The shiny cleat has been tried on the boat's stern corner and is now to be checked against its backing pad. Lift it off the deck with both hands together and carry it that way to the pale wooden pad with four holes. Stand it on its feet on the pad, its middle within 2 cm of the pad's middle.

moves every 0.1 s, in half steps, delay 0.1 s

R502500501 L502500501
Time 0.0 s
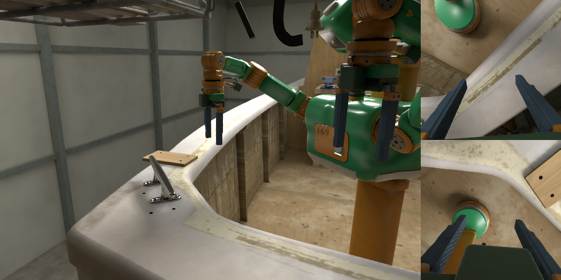C515 R502561475500600500463500593080e537512511 L563539374501600500536500407080e608503385

R503496503 L502496501
R503486503e498486499 L503486503e497486500
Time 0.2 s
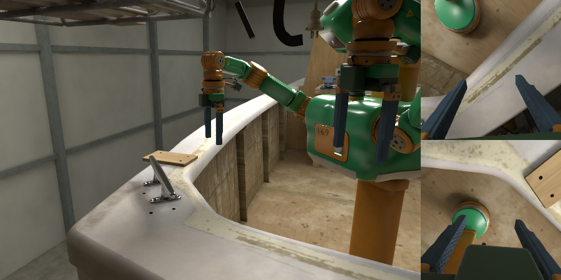C515 R502560475501600500463500593080e537512511 L563539374501600500536500407080e607503385

R502478501e498478499 L503478503e498476499
R502484501e498482499 L502482501e498480499
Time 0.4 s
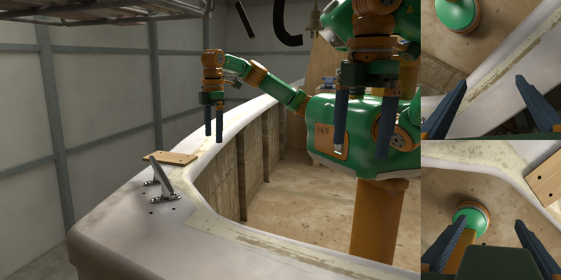C515 R502558475501600500463500593080e537509511 L563536374501600500536500407080e608500385

Re500494497 L502494501e497494500
hold
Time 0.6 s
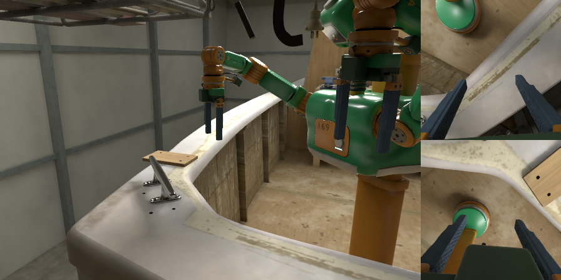C515 R502557475501600500463500593080e537508511 L563535374501600500536500407080e608499384

hold
hold
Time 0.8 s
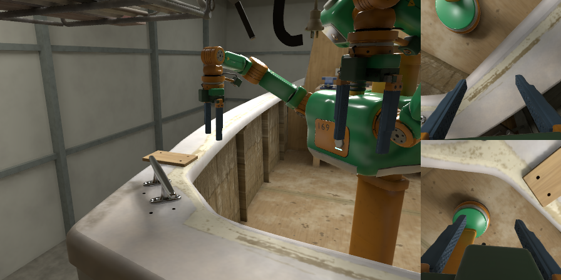C515 R502557475501600500463500593080e537509511 L563536374501600500536500407080e608499384

hold
R503500500499504502473 L496502505497504503466
R500502497495510503500 L489506507494510508500
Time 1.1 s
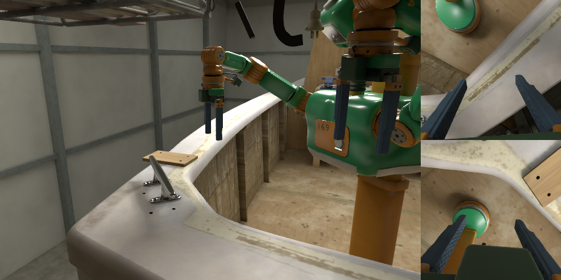C515 R502557475501600500463500593080e537508511 L563536374501600500536500407080e608499385

R495504493493514505500 L481512507490518515500e513514485
R492504491492520506500 L472514508487522518500e515522479
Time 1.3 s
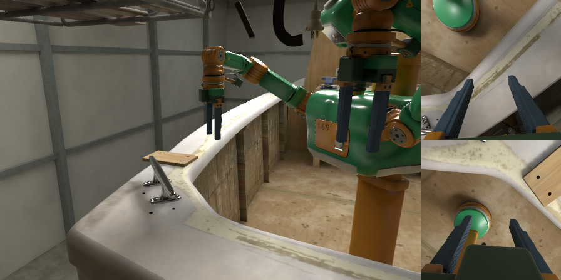C515 R502557475499600499467501594053e537508512 L562536374498600498533498406047e608499384

R490504487489522507500 L470514508486524520500e512520479
R490506487488522508500 L468514510486526523500
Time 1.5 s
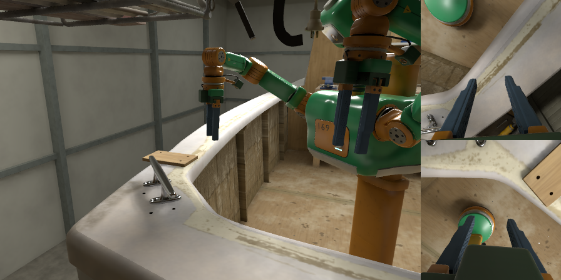C515 R501558473496600495476504597053e537508513 L558538375489599492523495403046e611503381

R492506488490522509500 L467516512486526523500
R492504488490524509500 L469514513486526520500e507524482
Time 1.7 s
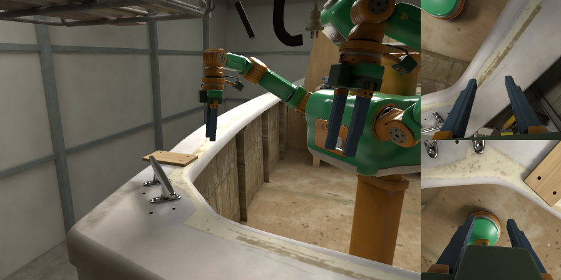C515 R499559471493599491484507598053e537508515 L554540376479597488513491401046e613505379

R490504487489524507500 L469514513486526520500
R487504487489522507500 L467514512488526521500
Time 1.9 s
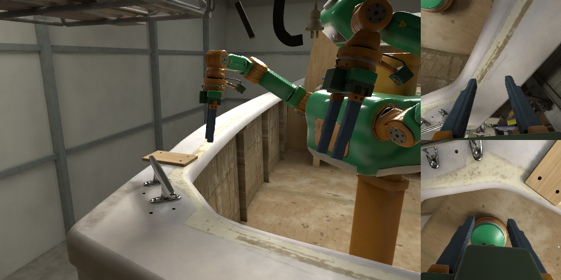C515 R499559470489599489491510599053e538508516 L551541377473595486506487401046e613506378

R487504487489522507500 L467514512486526523500
R489504485488522508500 L469512513486526523500
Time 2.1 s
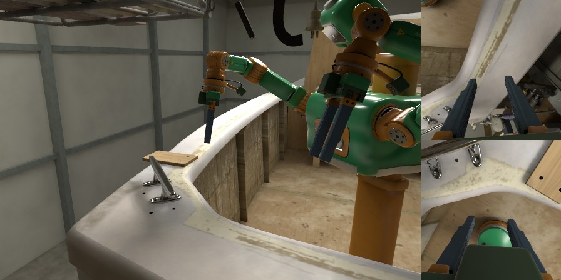C515 R497560468485598486501514599053e538509516 L546543379462591484495481402046e615510375

R489504485490522509500 L469512513488526521500e506528484
R489504485491522508500 L469512513486526520500e504530485
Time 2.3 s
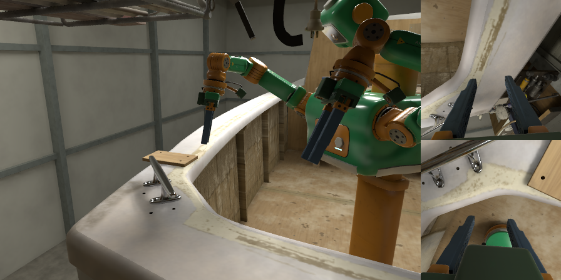C515 R495560466481597483509519598053e538508517 L543545380453587484487475404046e616513374

R489502485489522507500 L469514513485526521500
R487502484488524508500 L469512513486524523500
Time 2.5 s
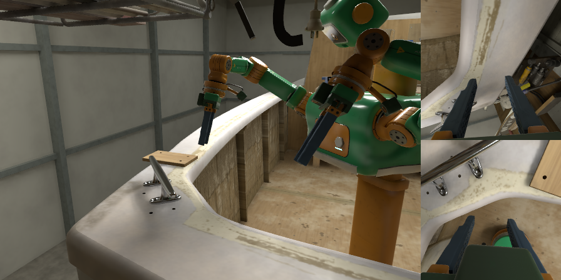C515 R494561465478596483515521597053e538509517 L540546381447583484482470406046e616514373

R486502486488522508500 L470512514488524521500
R487502484489522507500 L469512516486526520500
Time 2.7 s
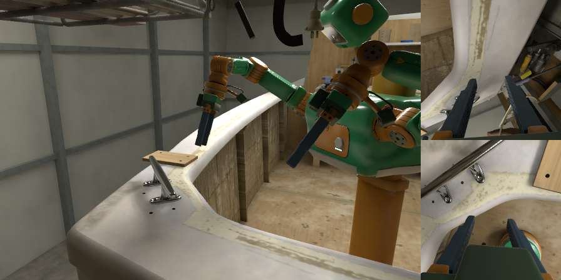C515 R493561463473594481523526594053e538508517 L536548382439577485476463410046e617517372

R487504484491522508500 L469512516485526521500
R487504484490522509500 L470512514485526521500
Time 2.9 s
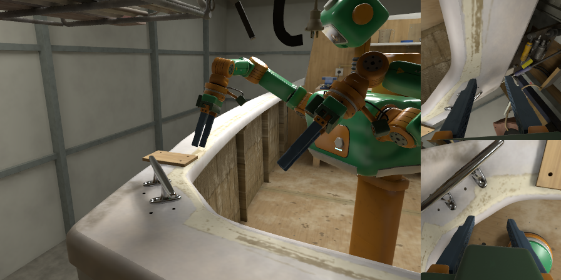C515 R491562461468592479532531589053e538508516 L531549384430570488469455416046e619521370

R486502486488522508500 L472510515486526520500
R486502486489522507500 L470510517486526520500
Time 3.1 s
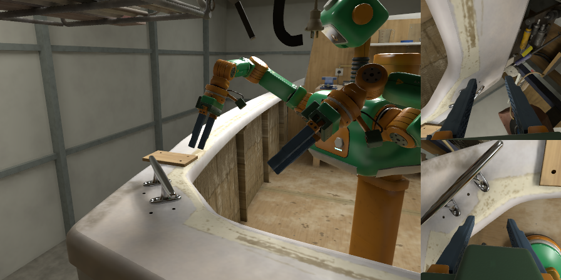C515 R489562459464591479537534586053e538508516 L529551386425565491466449421046e619523370

R486502483489522507500 L470512517486526523500
R486502483490524509500 L472512515486526523500
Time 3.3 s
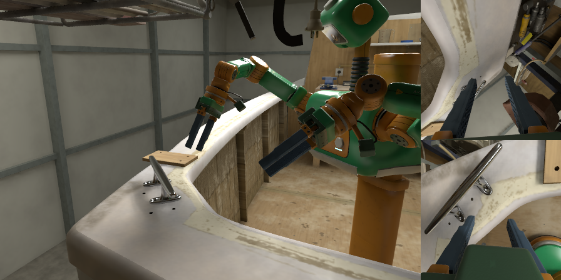C515 R488562457460589479544539581053e538508514 L525552387420559495462443428046e619525369

R486500483490524509500 L472510515485526521500
R486500483489522507500 L472510515485526521500
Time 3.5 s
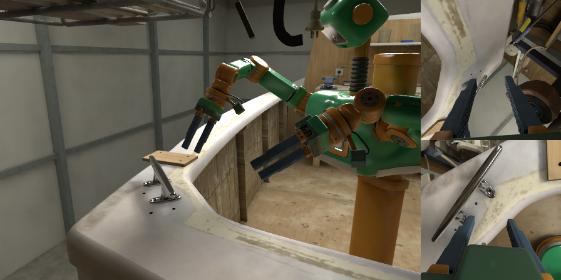C515 R485563455454586480551545574053e538507511 L521554390414550502460434437046e620528369

R484502484489522507500 L472512515486524520500
R483502483490522509500 L472512518486524520500
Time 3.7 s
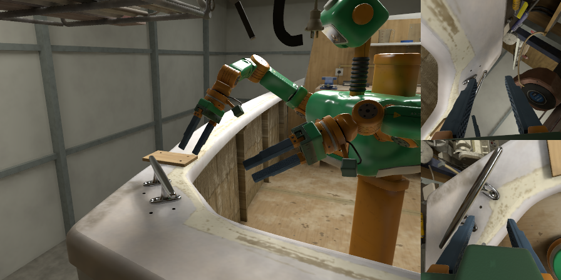C515 R483563453450585480556548567053e538507509 L518555391410543508459427445046e619530368

R483500483490522509500 L472510518485526521500
R483500483489522507500 L473512517485526521500
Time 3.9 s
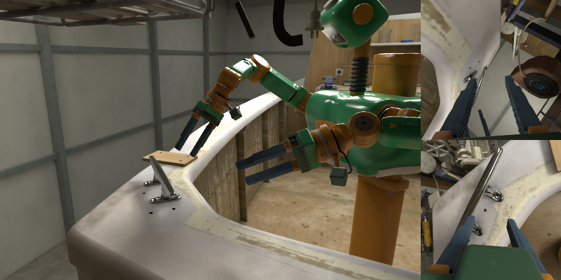C515 R481563451446582482560553560053e538507506 L514556393408537515460421453046e618531368

R486500483489522507500 L473512517485526521500
R484500482490522509500 L473512517485524521500
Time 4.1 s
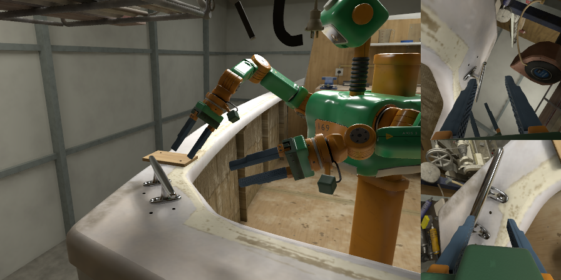C515 R479563448443580484564556553053e538507502 L511558395408531523462416461046e615532368

R484500482490522509500 L473512517486524520500
R484502482489522507500e492520470 L473512517486526520500
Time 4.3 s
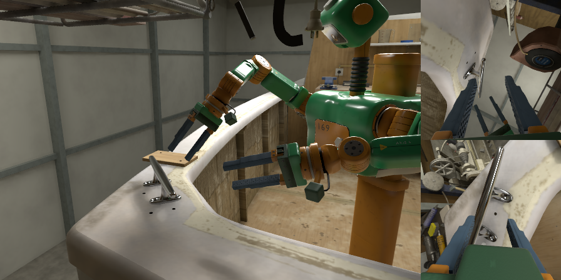C515 R478563447439578485565560547053e538508501 L509559397408526528465412468046e613533368

R483502483489522507500e489526470 L475512518485526521500e458520504
R483500483489522507500e496522468 L476512519486524520500e459526505
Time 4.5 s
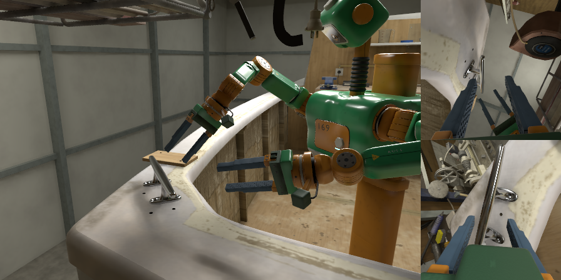C515 R475564444436576488568564537053e537511495 L505560399410519539470407478046e607535368

R487498487491516508500 L483510514490518515500e465514507
R494500492495510506500 L491504511494512511500e475508505
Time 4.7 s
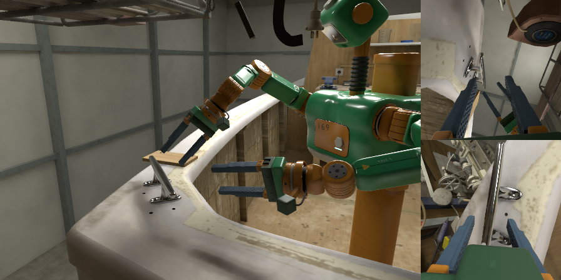C515 R474564442433574490569566530053e537512493 L503562400412516544474405483046e605536369

hold
L500498503499500502500
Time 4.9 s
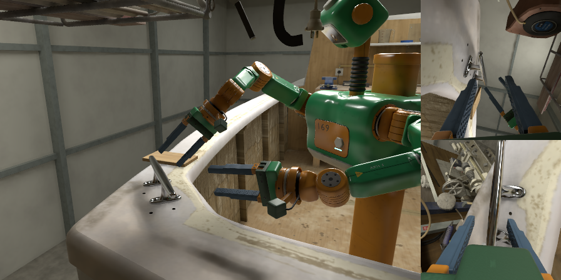C515 R473564441431572492569568526053e537512491 L502563401414514549477403487046e602537369

L500500503
L500500503
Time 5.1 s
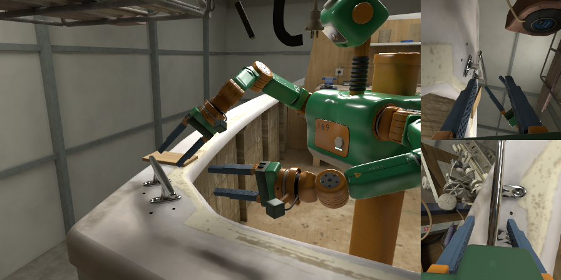C515 R473564441431572492568568526053e537512491 L502563401414513549478403487046e602537369

hold
hold
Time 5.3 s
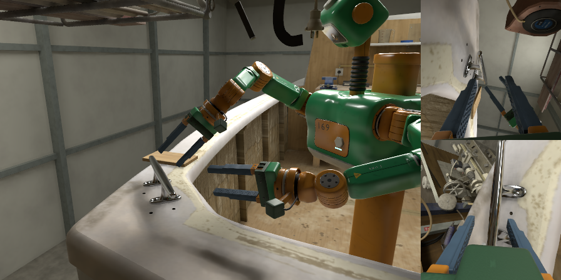C515 R473564441431572492568568526053e537512491 L501563401414513549478403487046e602537369

R502500504 L503498503
R503500505 L503498505
hold
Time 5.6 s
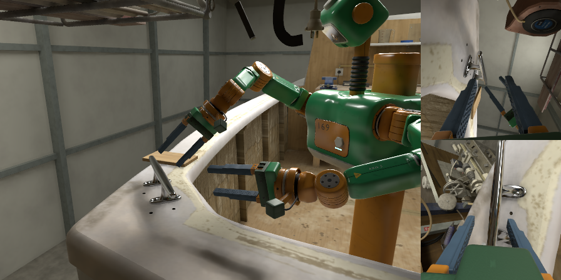C515 R473564441431572492568568526053e537512491 L502563401414513548478403487046e602537369

hold
hold
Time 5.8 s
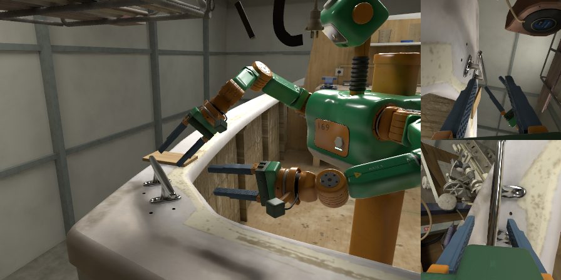C515 R473564441431572492568568526053e537512491 L502563402414513548478403487046e602537369

R495510503 L496502505496506505500
R485522503500502500495 L490506509492512509500
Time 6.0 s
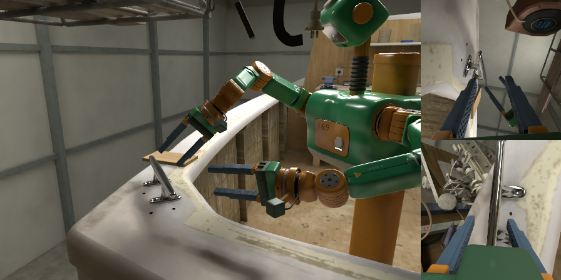C515 R472565441431572492568568526053e537513491 L501563402414512550479403489046e601537370

R475536502 L483512514490518515500
R469542503500500500495 L480516517487522518500
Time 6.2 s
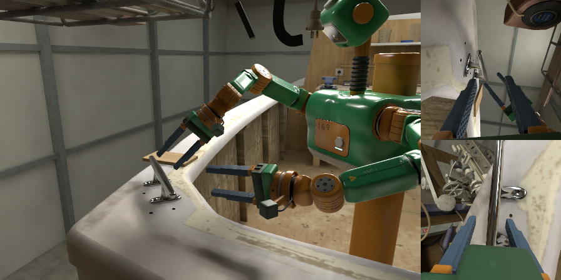C515 R469568441431572493569568525048e536516489 L499564403417510555484402493046e597539371

R471542504 L482516519489520517500
R476536504e490544487 L486512517490518515500
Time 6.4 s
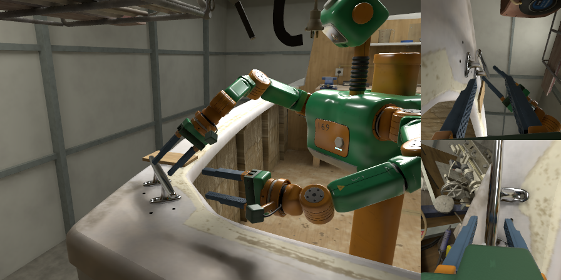C515 R466573441432573493569568525044e535520488 L497566405422507562490400499046e591542374

R485524503e492538491 L493508512491514511500
R492514504e495524493 L496506507495508506500
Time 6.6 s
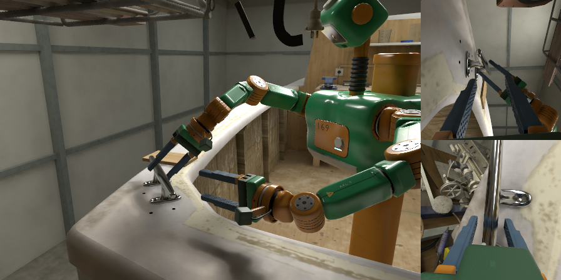C515 R464576441432573493569568525044e534523487 L496567406425506565494400502046e589543375

R497506503e499512494 L501502506497502503500
hold
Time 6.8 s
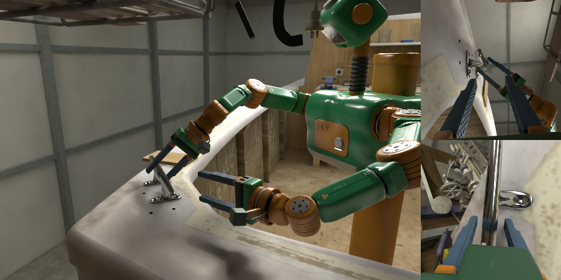C515 R462577441431572493569568525044e534525487 L495568406426505567496400503046e586544377

L502498501
R503498503500500500460
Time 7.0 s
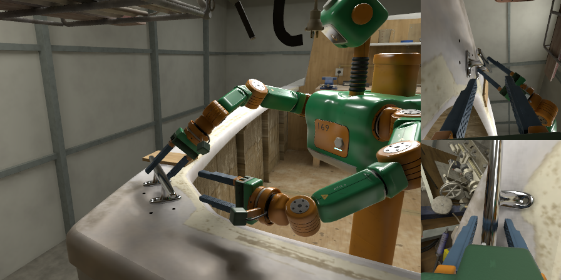C515 R463577441431572492569568525044e534525487 L495568406426505567496400504046e586544377

R503500503500500500460
R503500503500500500460
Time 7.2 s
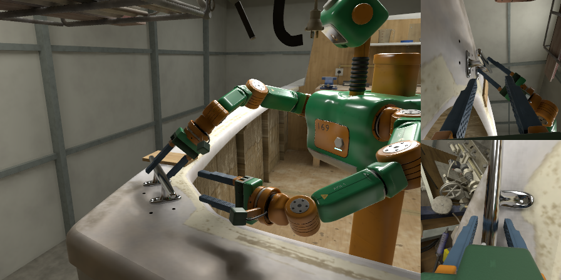C515 R462577441431572492569568525022e534525487 L495568406426505567496400504046e586544377

R505502504498500499478
hold
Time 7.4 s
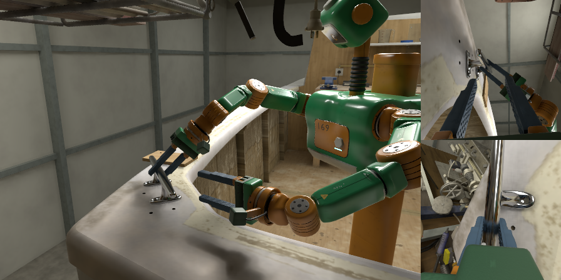C515 R462577441431572492569568525022e534525486 L495568406426505567496400504046e586544377

hold
R505502504500494500500 L494502511
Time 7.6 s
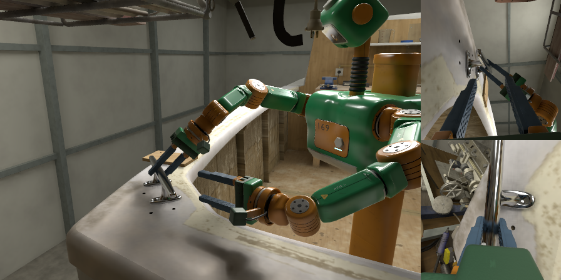C515 R462577441431572492569568525022e534525487 L495568406426505567496400504046e586544377

R504502501500488500500 L485508518
R503502500501478498500 L474512528
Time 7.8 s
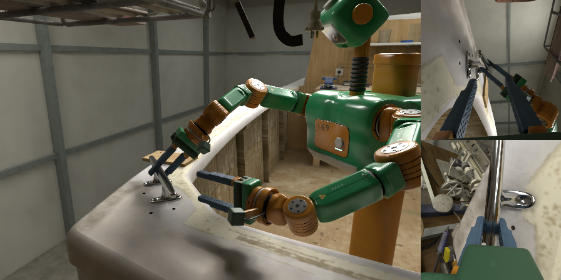C515 R462577441431572490568569527022e534525488 L494568407426505567496400503046e586544377

R501502498501468498500 L465514536
R501502498501466498500 L461514541
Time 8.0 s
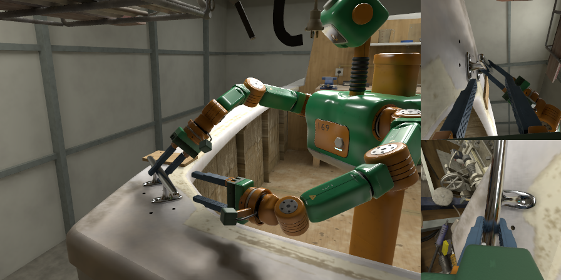C515 R462577440433572481564568535023e532524493 L489570411426505567496400503046e580547382

R503502500503468500500 L462510539
R503502500504474501500 L473506529
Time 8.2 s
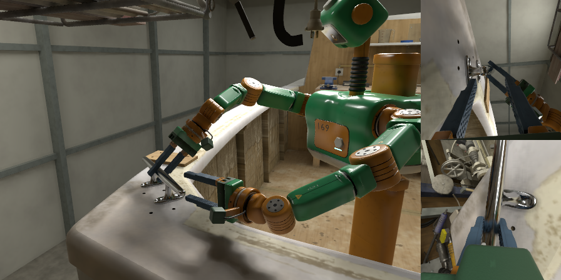C515 R462577439436572475561568540023e531524495 L486572415426505567496400503046e578548384

R504502501502482501500 L485502518
R504502501 L495498509
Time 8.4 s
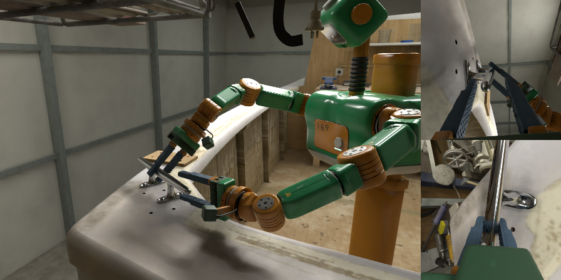C515 R462577439438572469556569546023e531525498 L482572418426506567496400504046e573550390

hold
hold
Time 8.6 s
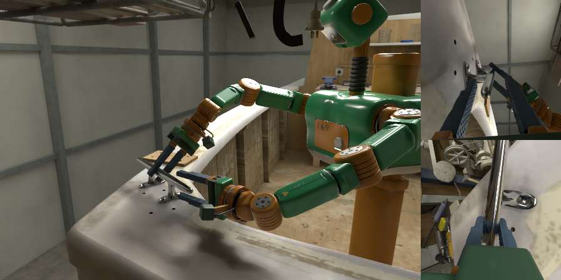C515 R462577439438572468556569546022e530525498 L482572418426506567496400504046e573550390

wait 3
L506500502
hold
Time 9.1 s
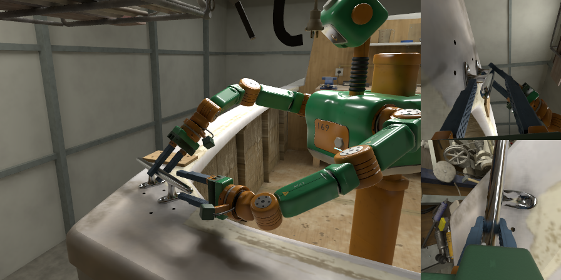C515 R462577439438572468556569546022e530525498 L482572418426506567496400504046e573550390

hold
L504498501
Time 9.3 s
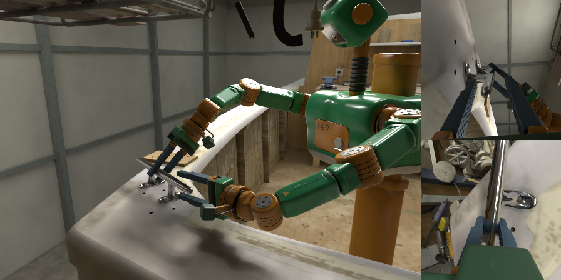C515 R462577439438572468556569546022e530525498 L482572418426506567496400504046e574550390

hold
L504498501500500500480
L503502500
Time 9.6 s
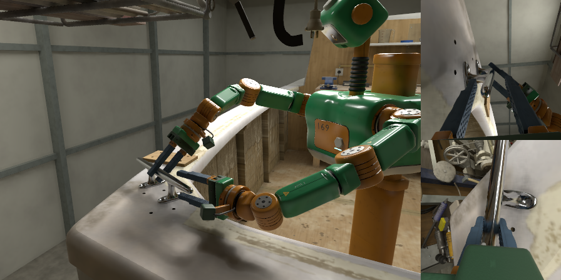C515 R462577439438572468556569546022e530525498 L482572418426506567496400504034e574550390

L501504498
hold
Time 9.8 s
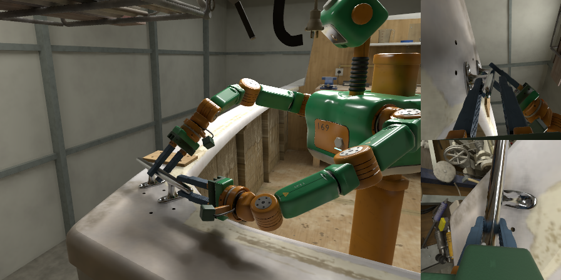C515 R462577439438572468556569546022e530525498 L482573418426506567496400504026e573550390

hold
L504498501
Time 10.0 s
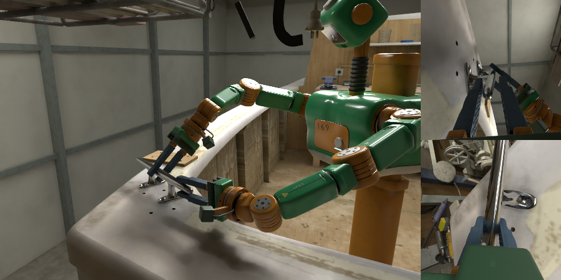C515 R462577439438572468556569546022e530525498 L482573417426506567496400504026e573551392

L504498501500500500474
hold
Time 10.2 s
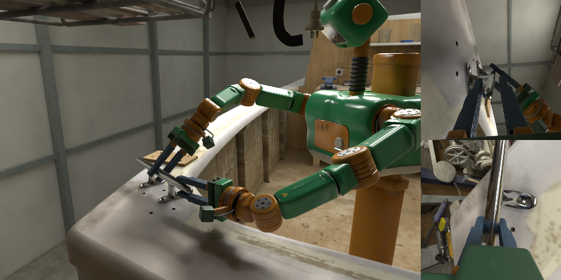C515 R462577439438572468556569546022e530525498 L482573417426506567495400504017e572551392

hold
hold
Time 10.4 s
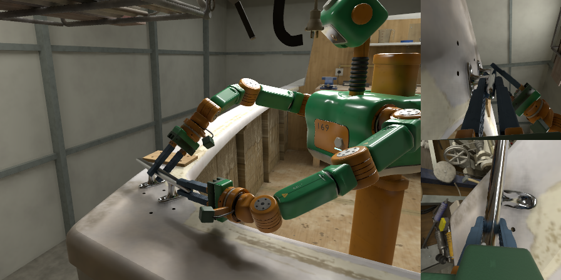C515 R462577439438572468556569546022e530525499 L482573417426506567496400504014e572551392

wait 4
R504502501504498501500 L504494501
hold
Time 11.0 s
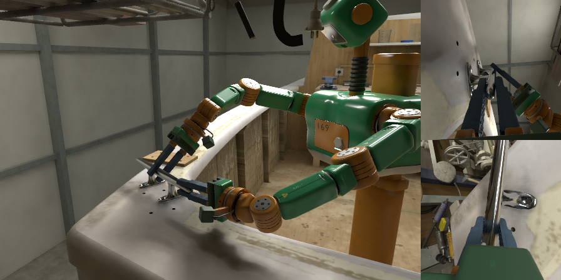C515 R462577439438572468556569546022e530525499 L482573417426506567496400504014e573551392

hold
R506504502
hold
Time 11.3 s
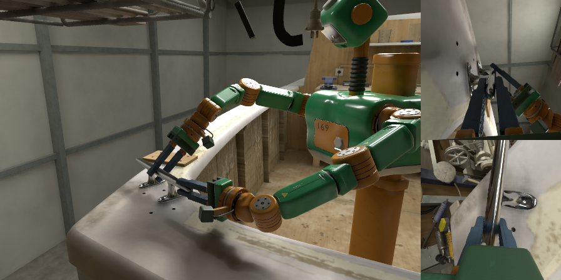C515 R462577439438572468556569546023e530525498 L482573417426506567495400504014e573551391

hold
hold
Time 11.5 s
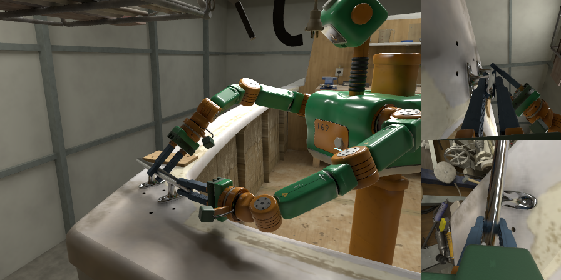C515 R462577439438572468556569546022e531525498 L482573417426506567496400504014e573551391

hold
Le499510504
hold
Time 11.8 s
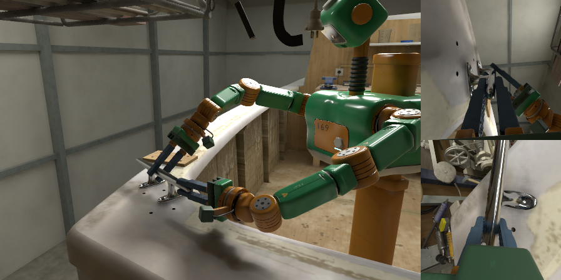C515 R462577439438572468556569546023e530525499 L482573417426506567495400504014e573551391

R506502502 L504494501e502512504
R505494504 L505486504
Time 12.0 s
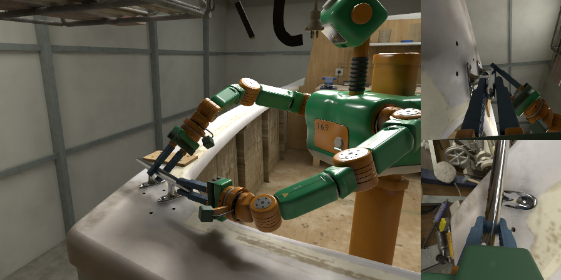C515 R462577439438572468556569546023e530525498 L482573417426506567495400504014e573553391

R505482507 L505474507502498501500
R506462518503494500500 L507458519502496504500
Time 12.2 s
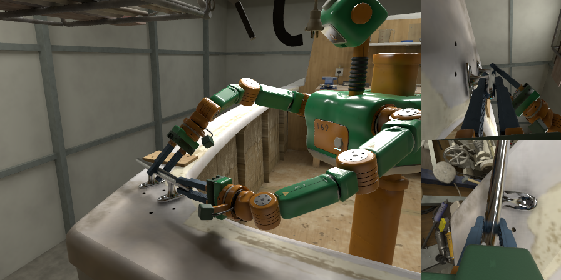C515 R462576439438572469556568546023e531525499 L482572418426507567495400504014e574552391

R509446533502492501500 L511446537500494503500
R506446552503490503500 L515446560500492503500
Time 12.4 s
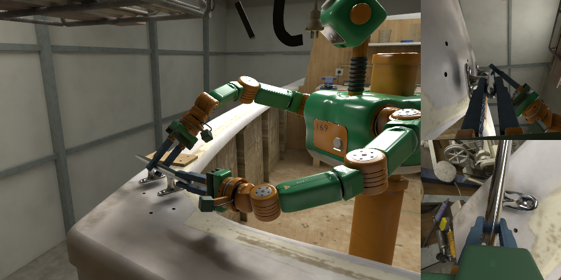C515 R462570442440573467555568548023e531522503 L481565421424506565495400504014e578549384

R504452563503488503500 L515452575500490503500
R501464571502488501500 L512462583500490503500
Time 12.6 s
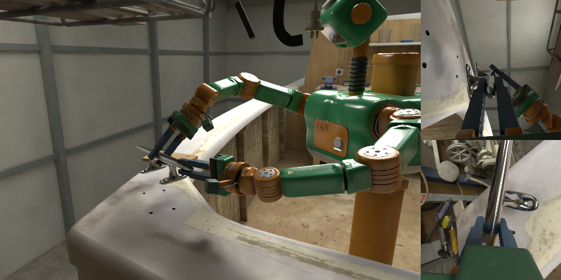C515 R462566447440572465553568550023e531520506 L482562427422506562495400504014e579548383

R501476571502486501500 L511474584502490501500
R501482571503486500500 L509482586502490501500
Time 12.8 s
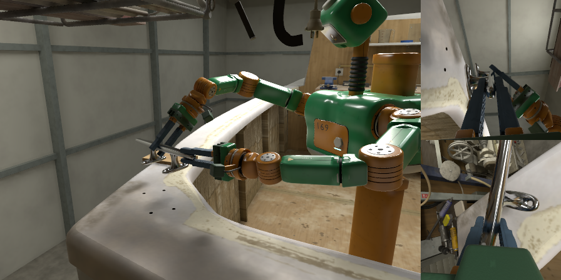C515 R461563458443572461550569553023e532520518 L483558438418507557494400504014e579548383

R501486571504486501500 L511484584500490503500
R502490569503486503500 L511488584502490504500
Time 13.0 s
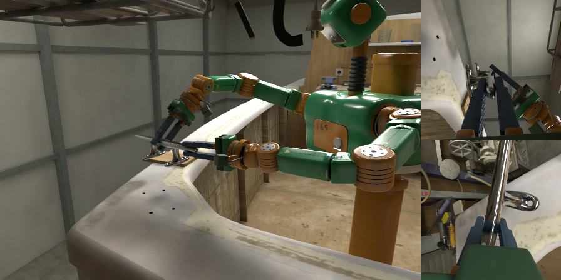C515 R460561464445572459548568555023e533521521 L483556445416507554494400503014e578548384

R505494569503486503500 L509492583502488504500
R505496569502486501500 L510496581500488503500
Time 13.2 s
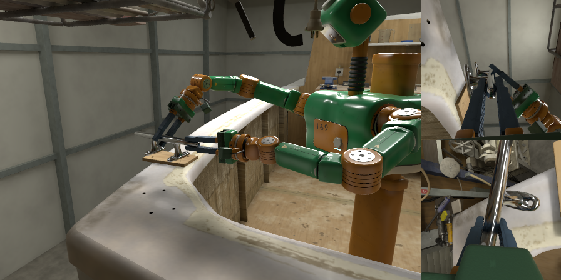C515 R460561472446572456545569557023e534522527 L484556455413506550494400503014e575552389

R505500569503486500500 L509500583500490503500
R503504568504488501500 L509504583500490503500
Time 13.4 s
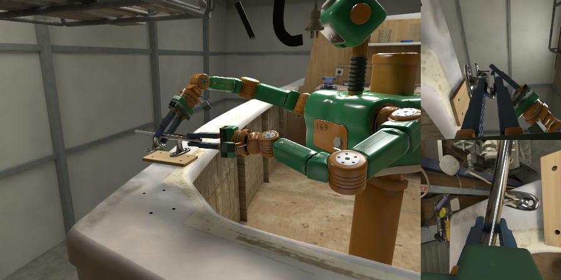C515 R460561482450572452541569560023e536525533 L485556466410506544494400503014e570557399

R505508566503486503500 L510506581500488503500
R508512566503486503500 L510510581500488503500
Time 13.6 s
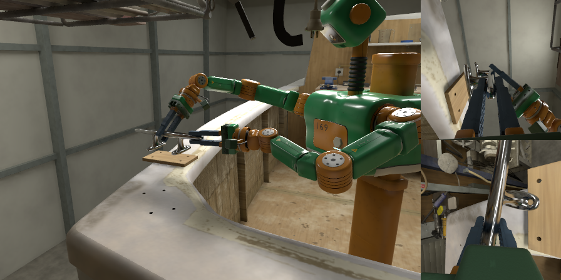C515 R459562487451572451539569561023e537526534 L485556473409506540494400502014e569558404

R507518563504488501500 L509516577500490503500
R508526556503488500500 L508524569500492503500
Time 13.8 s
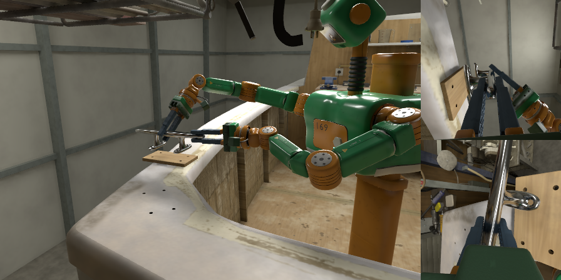C515 R459564497454572448535569564023e538529537 L486559485406506534494400502014e567562419

R508530543503490500500 L506530555500492503500
R508528525504494501500 L507526532
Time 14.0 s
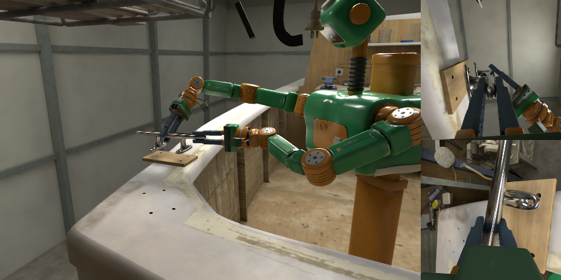C515 R459568503456572446533569565023e537531536 L486562491405506530494400501014e568564428

R509520508 L505518512
R508510499 L504508501499502502500
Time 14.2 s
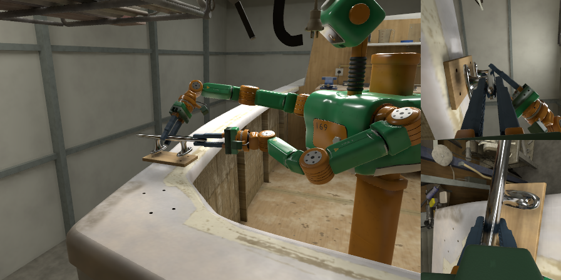C515 R459570504457572446532569565023e537532536 L486564493405506530494400501015e569564429

hold
hold
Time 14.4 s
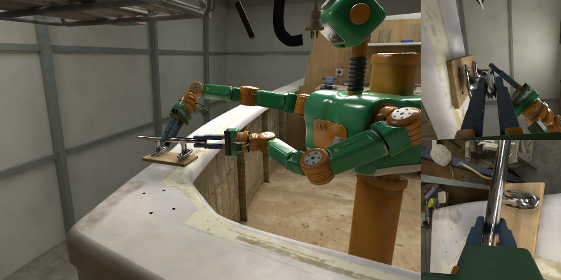C515 R459571504457572446532568566022e537532537 L486565493405506530494400501015e569565430

R508498499502498501500
R508502499 L504504498e496494502
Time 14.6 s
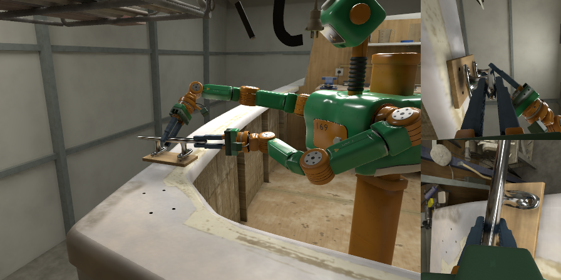C515 R459571504457572446532569565022e537532537 L487565493405507530494400502015e569565430

R508508496502496501500 L503510497500498503500e496492505
R508510496 L503510497e499496507
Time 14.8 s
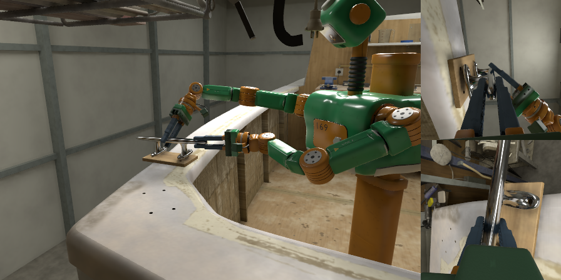C515 R459572504457572445531569566022e537533537 L487567494405506530494400501015e569564430

R508508496 L503508497499498502500e498494506
R507510498 L501506496e496492505
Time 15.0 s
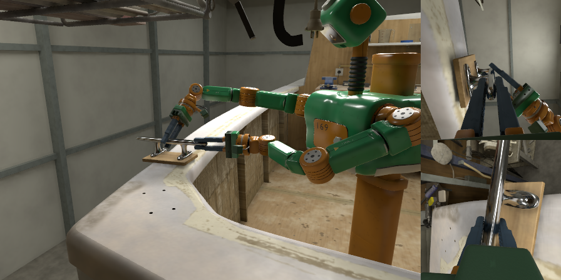C515 R459572504457571445531569565022e537533537 L487568494405506530495400501014e569564430

R505510497 L498504496e496490502
R505510497506498499500
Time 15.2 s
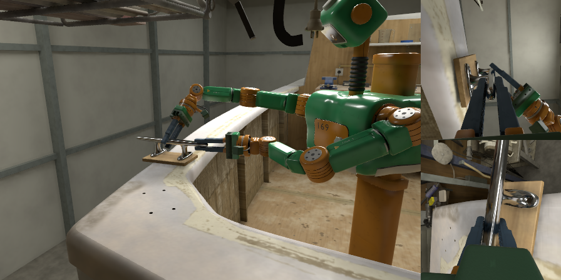C515 R460573504457571444531570565022e537534537 L487568494405505529495400501014e568564430

hold
hold
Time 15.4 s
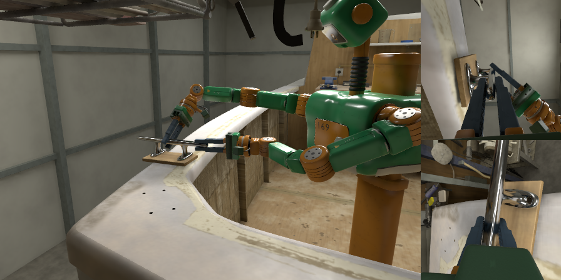C515 R460573504457571445530569565022e537534536 L487569494405505530495400502014e568563430

R503510497504498498522 L497502495500500500530
hold
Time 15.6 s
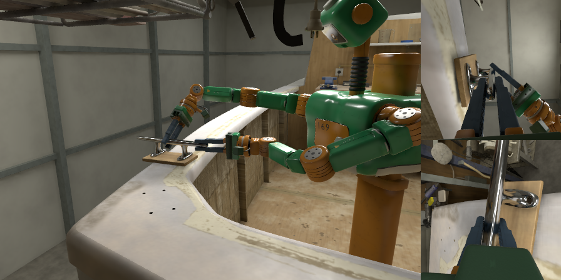C515 R460574504457572445531569566034e536534536 L487569494405505530495400502022e568563430

hold
hold
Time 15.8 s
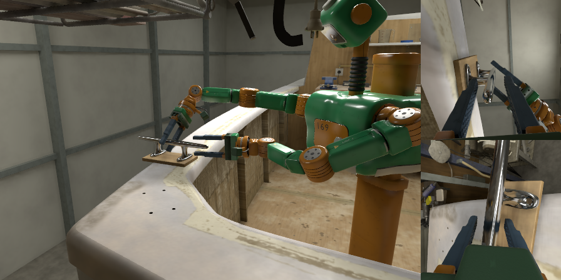C515 R459574503458572445531568566044e536534536 L486569493405505529495400501044e568563430

R510492503 L512496495
R514486509 L520496488
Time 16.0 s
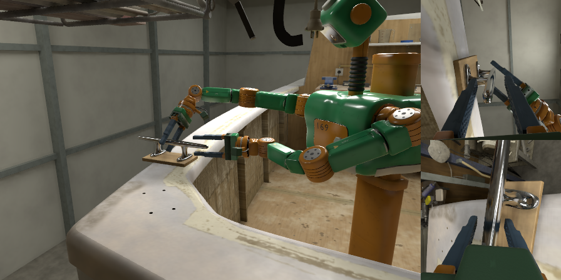C515 R460574504458572445531568567044e537534536 L487569493405505530495400502044e568563429

R518474515 L525496474
R528460526 L527494458
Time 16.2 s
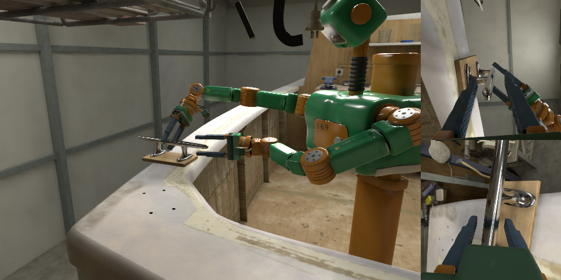C515 R461571506458572446531568567044e538533538 L490568490405505530495400502044e568564426

R534452534 L522490448
R536448535 L509486445
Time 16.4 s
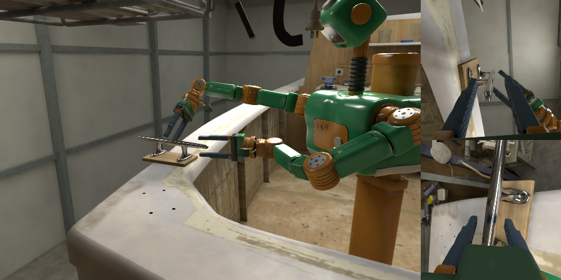C515 R464566510457572446530568567044e541531542 L492567485405505530495400502044e569565419

R531456531 L498488449500498500500
R523468522 L492490460
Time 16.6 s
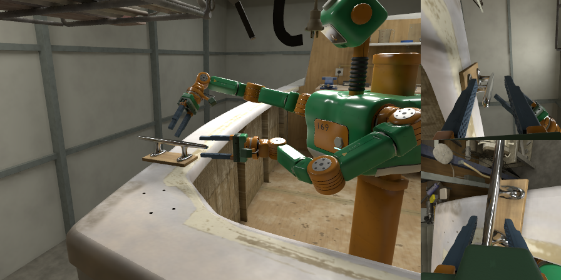C515 R467562513457572446530568567044e542530543 L492566481405505530495400502044e569565417

R515482510 L493494474
R507492504
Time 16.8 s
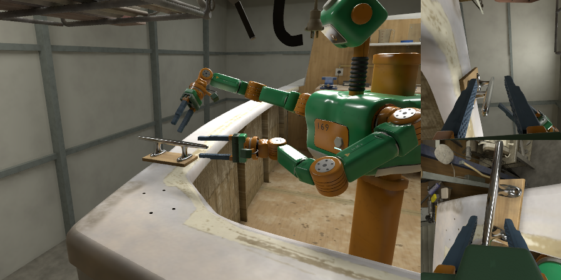C515 R469558516458572446530568567044e544529544 L491566476405506529495400502044e569564412

hold
L503498500
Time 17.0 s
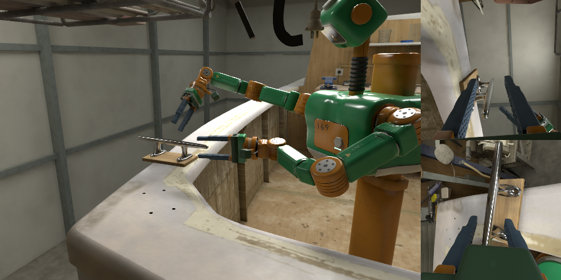C515 R469558516458572446530568567044e544529544 L491566476404506529495400502044e569564412

hold
hold
R505500497
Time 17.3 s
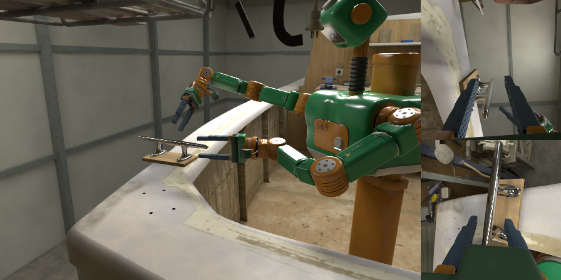C515 R469558516458572446530568567044e544529544 L491565476404505529495400502044e569564412

R505498494 L503502497
R505498494 L501502496
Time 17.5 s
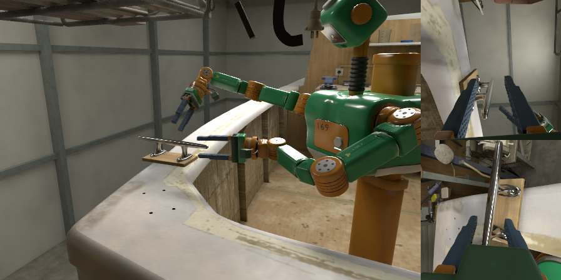C515 R469558516458573446530568567044e544529544 L491565476404505529495400502044e569564412

hold
hold
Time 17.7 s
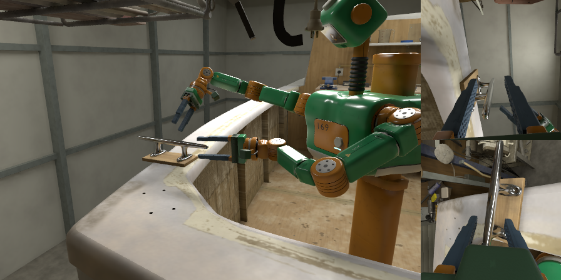C515 R469558515458573446530568567044e544529545 L490566476404505529495400502044e569565412

hold
hold
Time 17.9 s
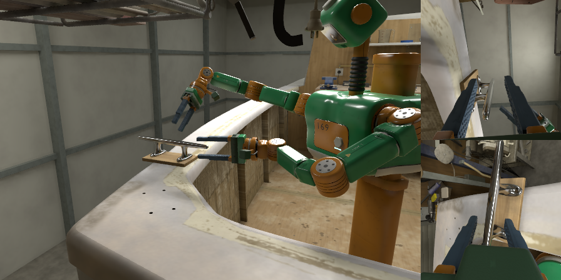C515 R469558515458573446530568567044e544529545 L490566476404505529495400502044e569565412

hold
hold
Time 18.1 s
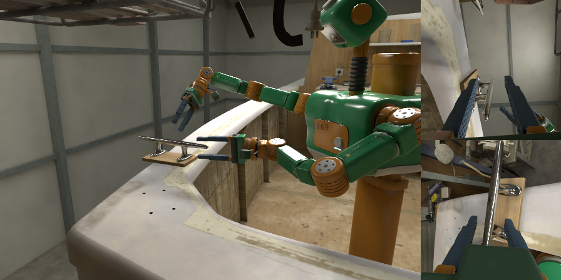C515 R469558515458573446530568567044e544529545 L490566476404505529495400502044e569565412

hold
hold
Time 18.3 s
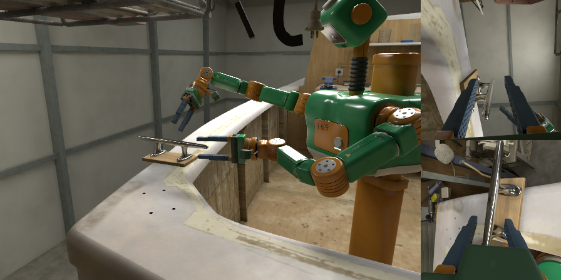C515 R469558515458573446530568567044e544529545 L490566476404505529495400502044e569565412

hold
hold
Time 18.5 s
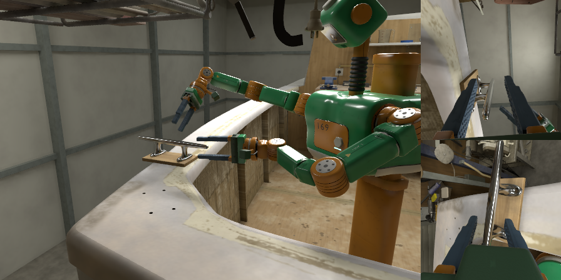C515 R469558515458573446530568567044e544529545 L490566476404505529495400502044e569565412

done
